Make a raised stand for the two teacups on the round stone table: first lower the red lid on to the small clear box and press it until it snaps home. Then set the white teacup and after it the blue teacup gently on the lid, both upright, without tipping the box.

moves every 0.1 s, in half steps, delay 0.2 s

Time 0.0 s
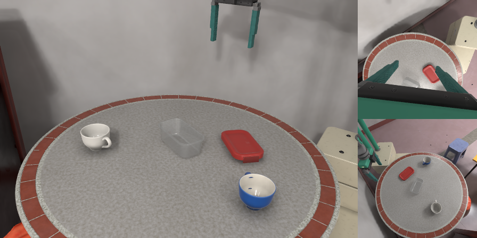C529 R547571516500600500581500442128e641505495

hold
R501504496500498500500
R502512487500494500500
R504526472500488500500
R506542457500482500500
R505554442500476500500
R507562433500472500500
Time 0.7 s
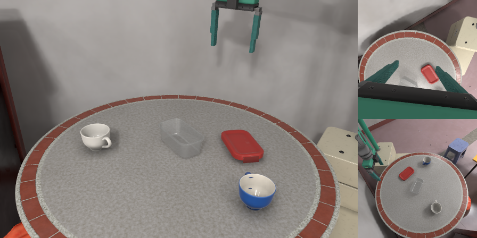C529 R548576511500600500585500448128e642506494

R508564431500470500500
R508566429500470500500
R510566428500470500500
R510566428500470500500
R508566431498472501500
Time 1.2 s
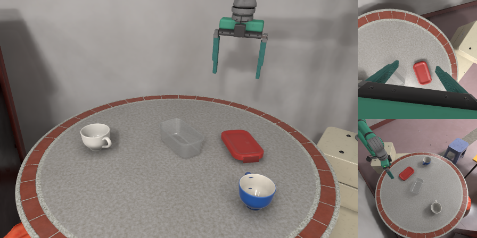C529 R550593492500600500596500473128e646514489

R508568431498472501500
R508568431500470500500
R508568431500472500500e496528478
R508568437500474500500e496528478
R507564448500478500500
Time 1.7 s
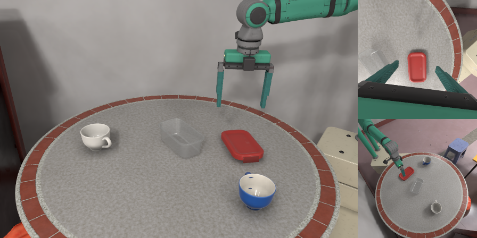C529 R552612473500600500600500501128e647521484

R504552463500484500500
R502536479500492500500
R502520491500496500500
hold
hold
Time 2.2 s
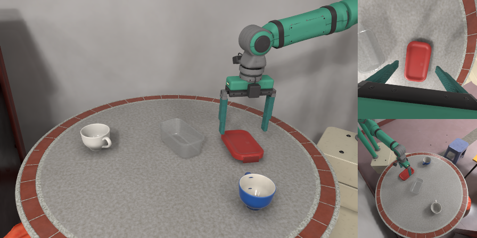C529 R554627462500600500599500517128e644527480

R500502500498500501494
R500518500
R499534498500502500489
R499548498
R499554498
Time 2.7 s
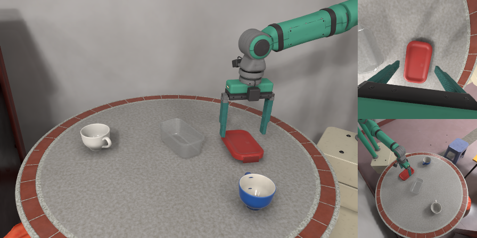C529 R554630462500600500599500517112e644528479

R500542500
R500526500
R500512500
hold
hold
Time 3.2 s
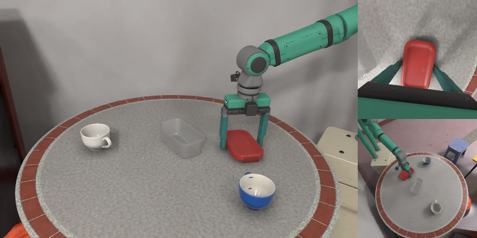C529 R553641462500600500599500517112e642532476

R500500500500500500477
hold
hold
hold
hold
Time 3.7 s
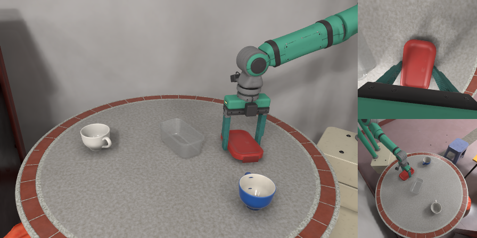C529 R553641462500600500599500517097e641532476

R500500500500500500492
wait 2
R500482500
R496462501500498500500
R485438500500496500500
R470424499500492500500e485480521
R445428498502486499500
R422442497502482501500
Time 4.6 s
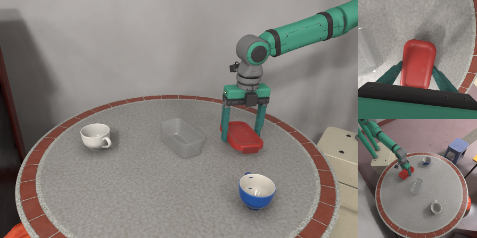C529 R551630462500600500598500519097e642529478

R407464497504480501500
R399484499504476501500
R395498498503476503500
R395504498503476503500
R403510498503476503500
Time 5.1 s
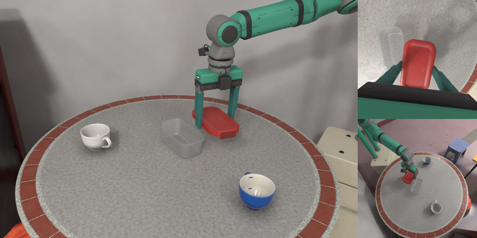C529 R528620462500600503593499538097e621524483

R414514499504480505500
R440516501504486505500
R466518500501492504500
R485512500501496502500
hold
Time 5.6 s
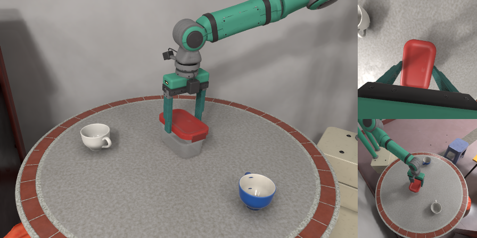C529 R506623461497600505585500553097e597521480

hold
hold
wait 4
R503500503
hold
hold
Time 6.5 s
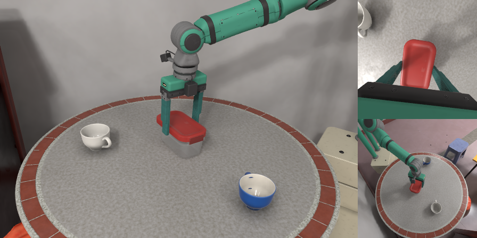C529 R505624461497600505584500554097e596521479

hold
R501500502
R501504504
R501508504
R501510502
R501510502
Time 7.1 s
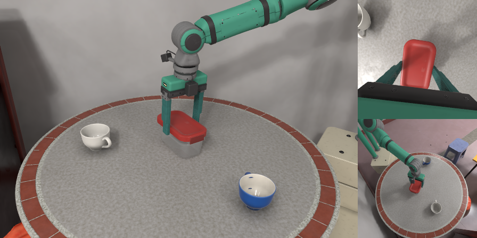C529 R505625462497600505584500554097e596521479

R502508501
R502508499500502500500
R500510500
R498510501
R498516501
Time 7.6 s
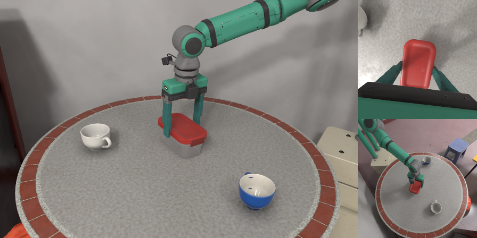C529 R505627462497600505584500554097e596522478

R500500500500500500500
R500500500502500499500
hold
hold
hold
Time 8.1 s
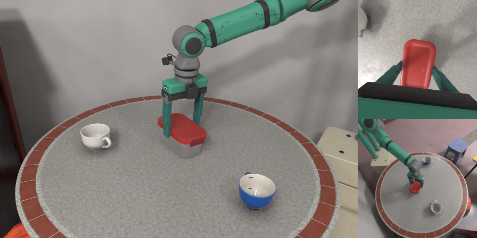C529 R505627462497600505584500554097e596522478

hold
hold
R499502498
R499504498
hold
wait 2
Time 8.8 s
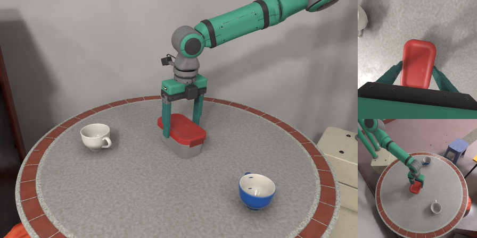C529 R505627462497600505584500554097e596522478

R502504501
R499506498
hold
R498504499
R500504500
R502506499
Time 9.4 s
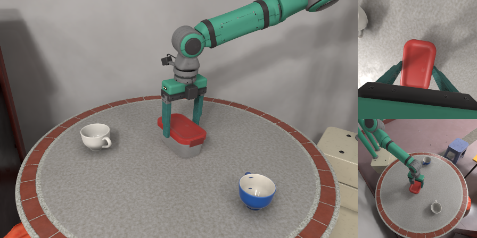C529 R505627462497600505584500554097e596522478

R504504499
hold
R501506496
R503506495
hold
R500504494
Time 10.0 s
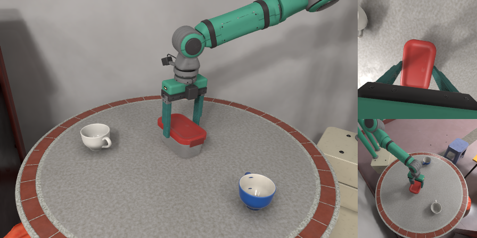C529 R505627462496600505584500554097e596522478

R498504494
R499506498
R498506501
R496504501
R495504504
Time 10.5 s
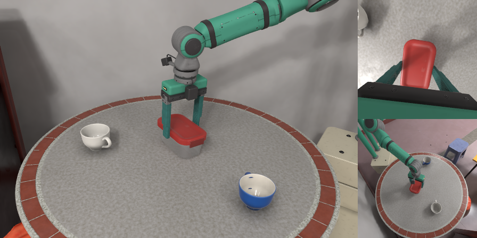C529 R505627461497600505584500554097e596522478

R497504505
R501504504
R502504501
R502506501
R502506501502498499500
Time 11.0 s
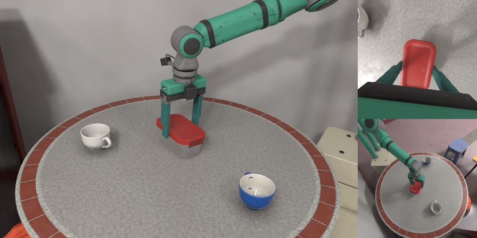C529 R504627462496600504584501554097e595522478

hold
hold
R506506505
R506504507
R506506507504502499500
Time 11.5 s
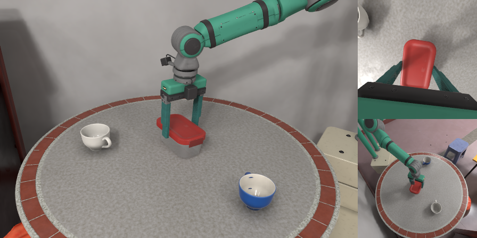C529 R504627462496600504584501554097e596522478

R506506507
R509506508
R508504506
R504504499
R500506492
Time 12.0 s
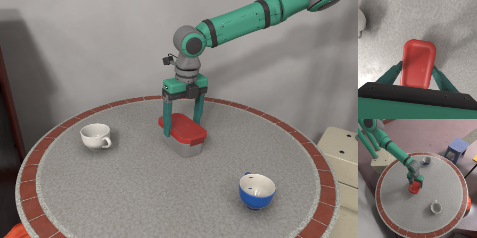C529 R506627464496600504585501553097e597522479

R499506490
R502506487
R503506489
hold
R501506498
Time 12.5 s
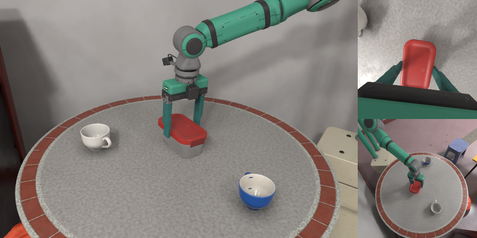C529 R506627462496600505584501554097e597522478

hold
R501504498
R499504498
R499506496
R498506499
hold
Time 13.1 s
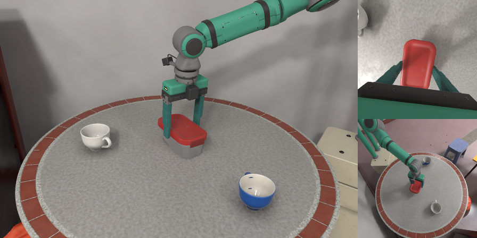C529 R505627461496600505584500554097e596522478

R498504501
R496504501
R497504503
R497504505
R500502500
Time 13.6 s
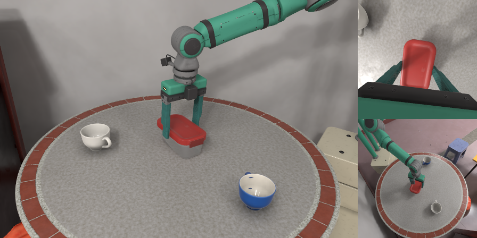C529 R505627461497600504584500554097e595522478

R500502500
R500504500
R500506500
R500510500502500499500
R501512502
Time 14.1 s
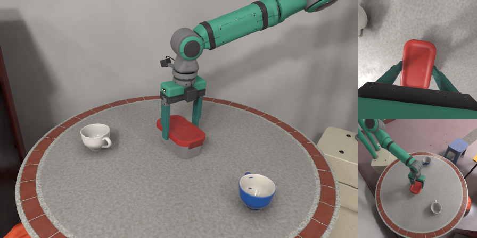C529 R504629461497600506584500554097e595522477

R501514502
hold
R502514501502500499500
hold
R502514499502500499500
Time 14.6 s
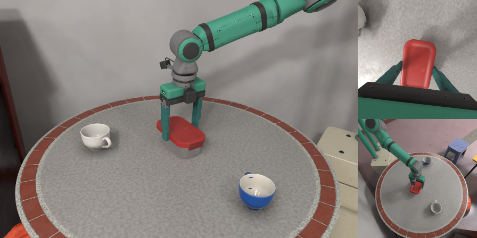C529 R504630461497600506584499554097e594523477

R502514499502502499500
R504514501501502498500
R500500500500500500500
hold
R498500499
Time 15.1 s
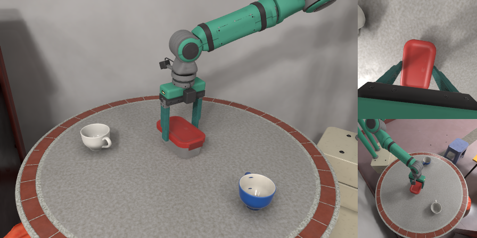C529 R504630461498600507585498553097e593522477

hold
R499500498
R499500498500500500519
R500500500
hold
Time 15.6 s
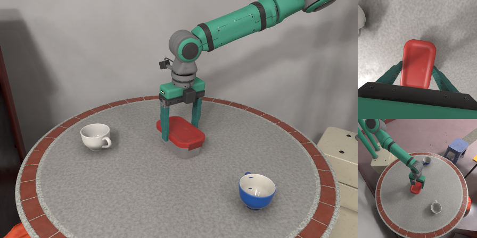C529 R504630461498600507585498553097e593522477

hold
hold
R500486500
R500468500
R490452501502496501500
R475444501506492505500
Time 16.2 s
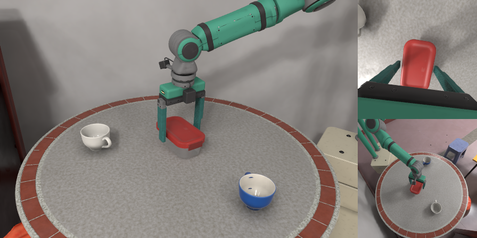C529 R504628461498600507585498553116e593522477

R449456499511486509500
R420478497519480513503
R402494494522476518500
R394498496523472522500
R393498497522472523500
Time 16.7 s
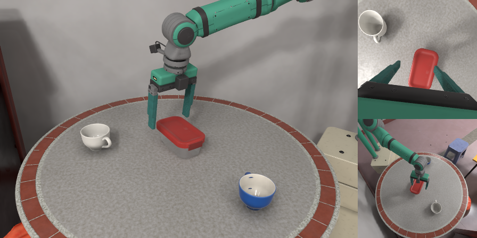C529 R493617461490598515578498562119e587516479

R391498493520472525500e455502468
R389498494521472527500e462508465
R391498493519472528503
R397498491516472526500
R406500493514474527500
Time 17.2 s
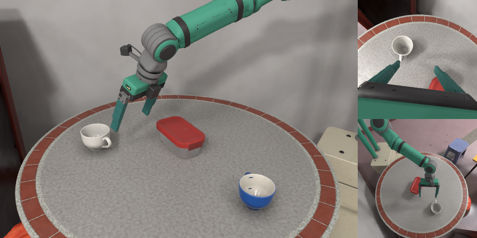C529 R463617460464589528560499580119e572515470

R431508494508482520500
R461514495504490513500
R483510499502494508500
hold
hold
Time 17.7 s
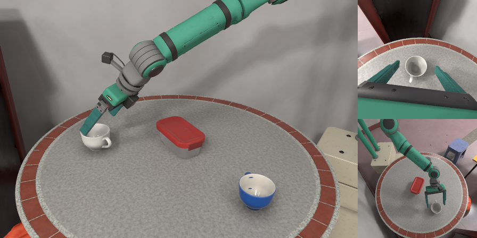C529 R442618458443577528544500590122e564516461

hold
hold
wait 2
R498500499
hold
hold
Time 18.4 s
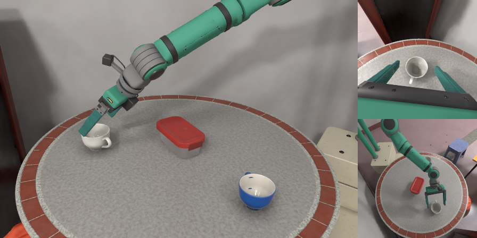C529 R441619458442577527542500591122e564517461

hold
R495518504500500500493
R489536505500500500483
R485548507
R485550507
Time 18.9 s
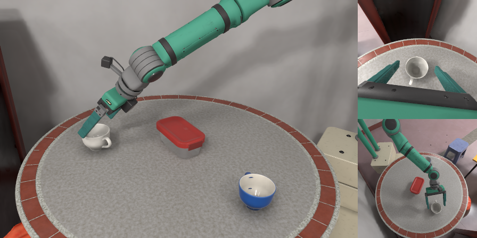C529 R440621458442577527542500591108e563517459

R487540506
R493524504
R496512501
hold
hold
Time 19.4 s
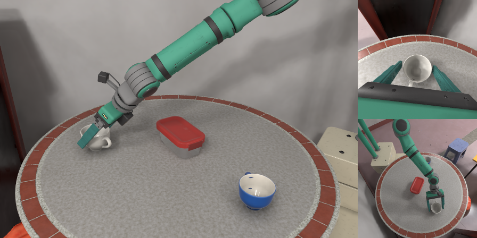C529 R437632459442577527543500591105e557521448

R500498500500500500474
R501500502
R501500502
hold
hold
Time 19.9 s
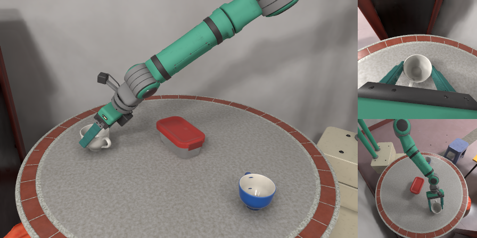C529 R436632459442577527542500591087e557521447

R500500500
R499500498502500499500
R499500496
hold
R499498498
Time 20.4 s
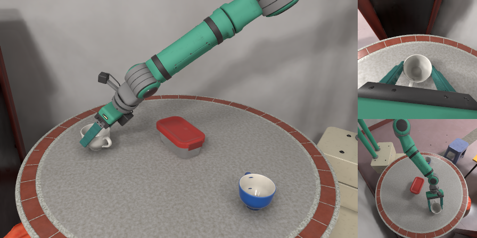C529 R437632460442576528543500590087e557521447

R502482499500502500500e512500517
R507464502500506500500
R521446508500516500500
R538436514500528500500
R551442518500538500500
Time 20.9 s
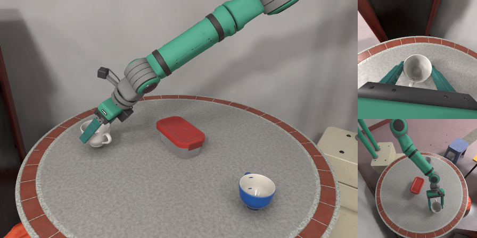C529 R438626460443577530546500589087e559520450

R558454518500544500500
R560466517500546500500
R560476519500546500500e513516496
R562482517502548499500
R563486516502548499500
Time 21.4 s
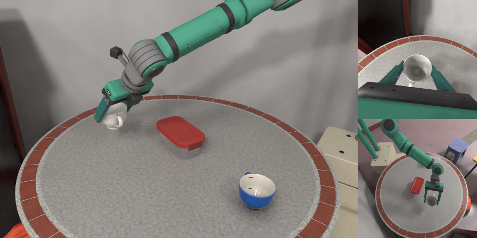C529 R453613464458577548575500566087e566519460

R563488514500546500500
R565492516499546498500
R565494514501546498500
R564494512502548499500
R564494512502548499500
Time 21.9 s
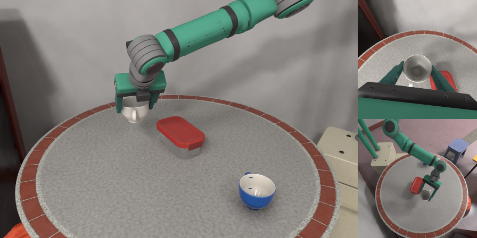C529 R470610469482577561596500527087e568524458

R564496512499546498500
R564498510499546498500e504516484
R565498508502546499500
R561500507502542499500
R552502507499538498500
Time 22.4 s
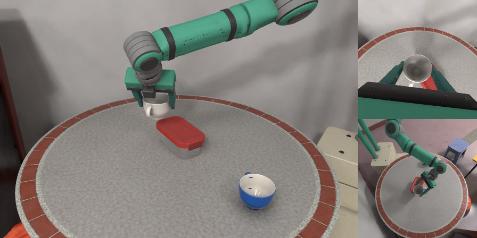C529 R488609472511577563599500483087e569527455

R539508505499528498500
R523510501502518499500
R511506501
R504502499500502500500
hold
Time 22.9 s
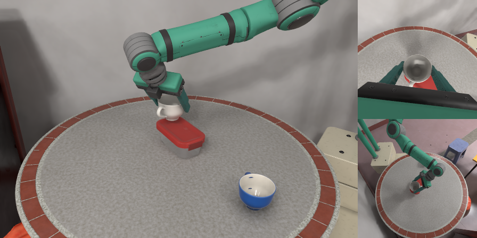C529 R499611473527576558591500458087e570530452

hold
R500510500
R500520500
R500520500
R500514500
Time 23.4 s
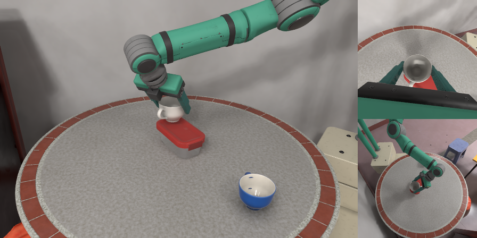C529 R499613473528576558590500457087e570530452

R502508499
R500508500500500500519
hold
hold
hold
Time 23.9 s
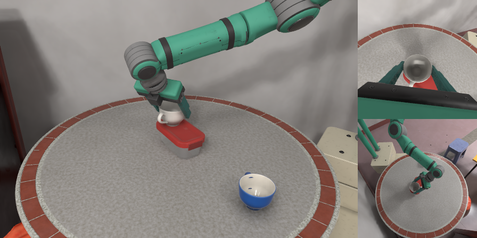C529 R499616474528576558590500457104e569530450

hold
hold
hold
R501482502
R501460502
R504438499
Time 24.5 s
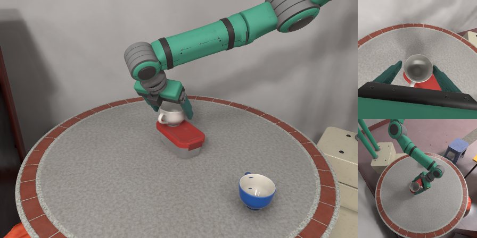C529 R499616473528576558590500457106e569530450

R508428493498500501500e519496528
R517448472492500502500
R531476449489500505503
R544502430485500507500
R554518417481500508500
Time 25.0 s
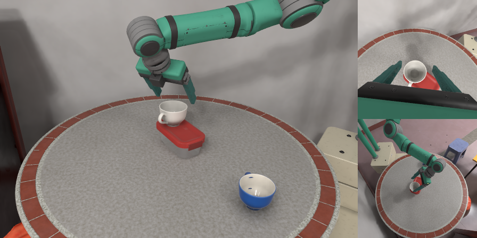C529 R501602471526579556591500458106e575530457

R559524411480502508500e571554479
R559524411478502509504
R559526411478500509500
R562524414480500508503
R562524414479502506500
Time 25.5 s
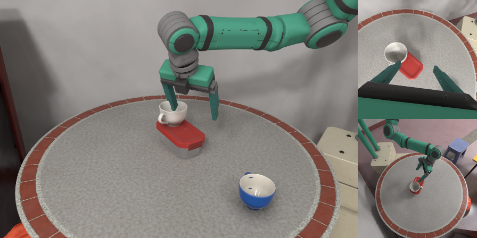C529 R516605448518589541591501458113e593542454

R559524413479502506500
R557524412480500508500
R557522412480500508504
R557520412478500509500
R557522412478500509500
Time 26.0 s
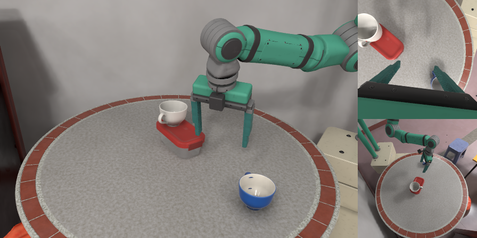C529 R532612424510597523591501458116e614554444

R556522416480502508500
R551522426483500505500
R535524450486500502500
R520524471492500500500
R509514489
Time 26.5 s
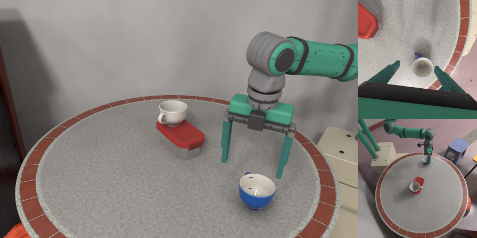C529 R547618401500600504591501458120e632556442

R504504499
hold
R500500500498500501500
hold
hold
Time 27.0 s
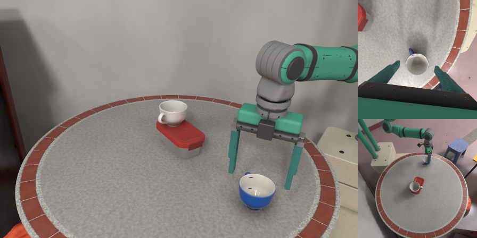C529 R550621397500600501591500457120e635555443

R500516500500500500494
R500534500500500500485
R500544500
R498546501
R498536501
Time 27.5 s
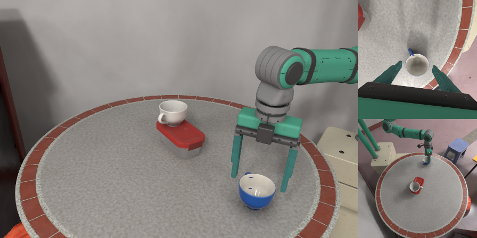C529 R550625397500600500591500457105e635555443

R500522500500500500500
R502510499
hold
hold
R498500501500500500474
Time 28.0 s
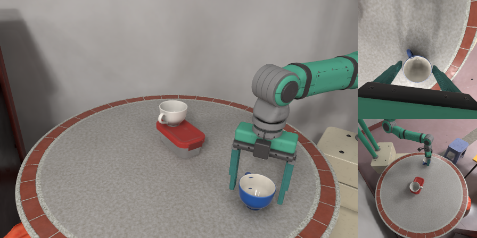C529 R550633397500600500591500457105e635555442

hold
R500500500
hold
hold
hold
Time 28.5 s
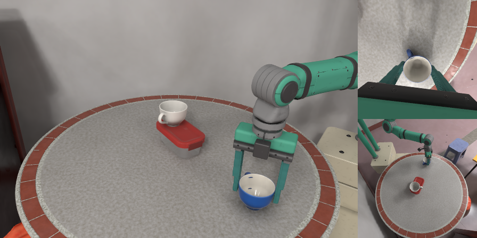C529 R550633397500600500591500457087e635555442

R497482503500504500500
R493462511500508500500
R481448527500522500500
R469444543500534500500
R462452553500542500500
R459464556502546499500
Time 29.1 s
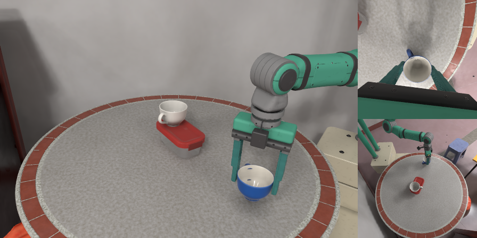C529 R547626400500600500586500450087e635556441

R457474559502546499500e477516459
R457480559502546499500
R457482559502546501500
R459484556502546501500
R464486553502542501500e459510448
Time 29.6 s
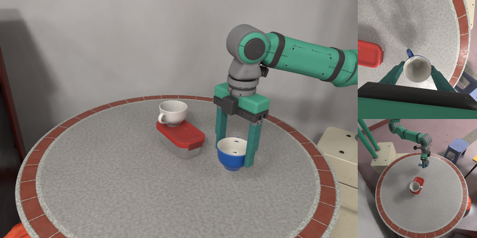C529 R536616416501600499557499418087e630560429

R468490545502538499500e464500490
R466490546502538501500e467490535
R460488554501542502500
R457488559501546502500
R455490558501546502500
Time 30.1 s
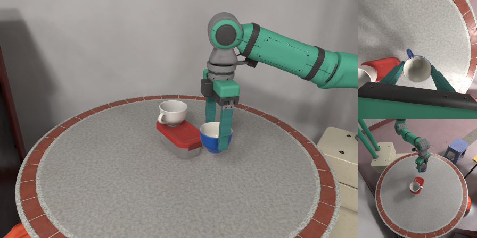C529 R526613430501600500521500402087e620562424

R457492557501546502500
R460494554501542502500
R468498545501534502500
R480504531501524502500
R488508514500514500500
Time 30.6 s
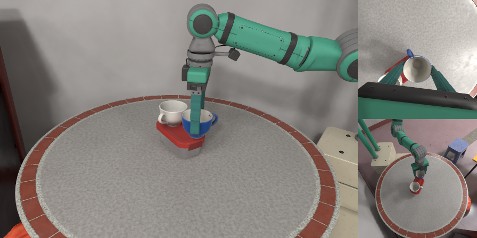C529 R514611446501600500477500403087e609556437

hold
R498500499
hold
R499498498
hold
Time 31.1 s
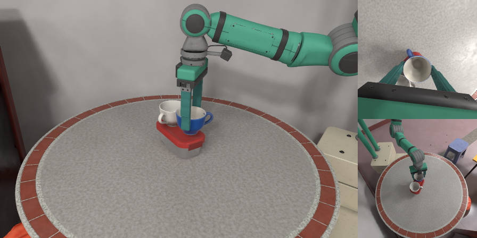C529 R511612450501600500465500406087e606554440

R500500500
R499510502e502504491
R498518507
R498518507
R499514504
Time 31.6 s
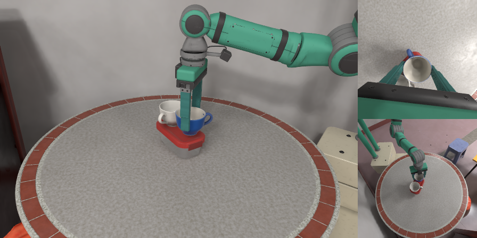C529 R511613450501600500465500406087e606554439

R501510502
R500508500500500500519
R500506500
hold
hold
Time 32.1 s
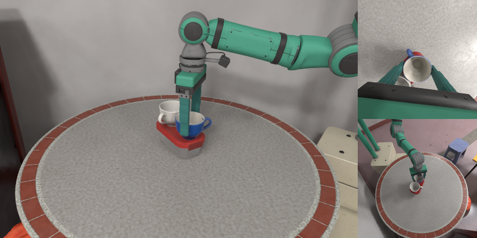C529 R511617451501600500465500406104e606554439

hold
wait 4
R502498501
hold
R500500500
hold
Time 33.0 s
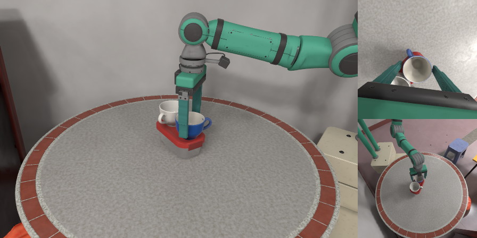C529 R511617451501600500465500406106e606554439

R499498498500500500503
R500484500
R500466500500500500504
R501438502
R500416500500500500505
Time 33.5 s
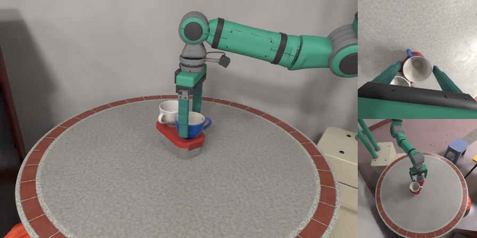C529 R511616451501600500465500406109e606554439

R499410502
R500418500e488472552
R500438500e493470552
R502462501e496480535
R500482500e497490518
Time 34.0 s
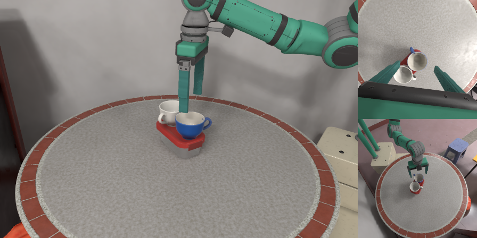C529 R511595451500600500465500406118e604550447

R500494500500500500503e498496507
R499500496
hold
hold
hold
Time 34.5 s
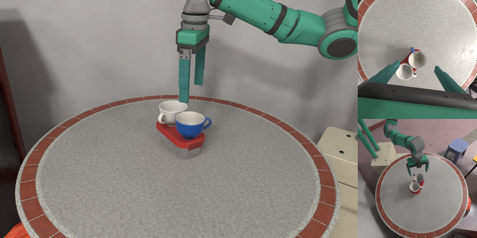C529 R511589451500600500465500406121e603547452

R502500506
R502500501
hold
hold
R497500497
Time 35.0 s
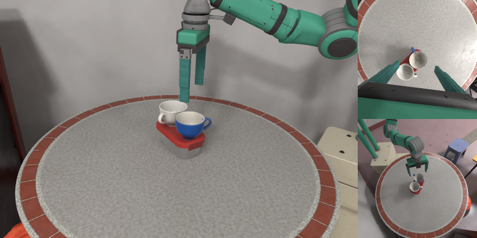C529 R511590452500600500465500406121e604547452

hold
hold
hold
hold
R501498502
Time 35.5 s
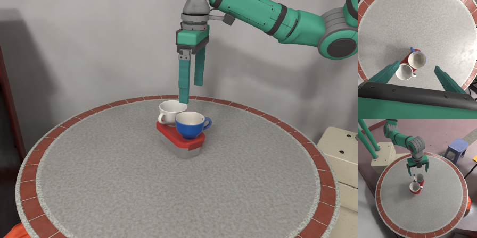C529 R511590451500600500466500406121e603547452

hold
hold
hold
hold
hold
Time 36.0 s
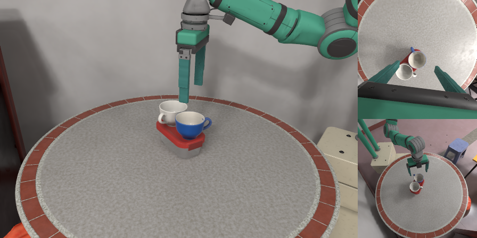C529 R511589451500600500466500406121e603547452

hold
hold
hold
hold
hold
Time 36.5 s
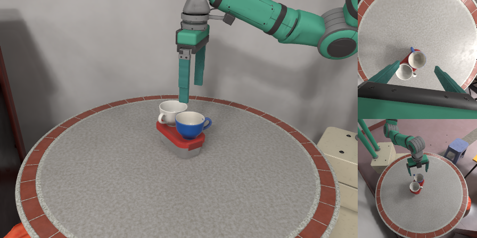C529 R511589451500600500466500406121e603547452

done
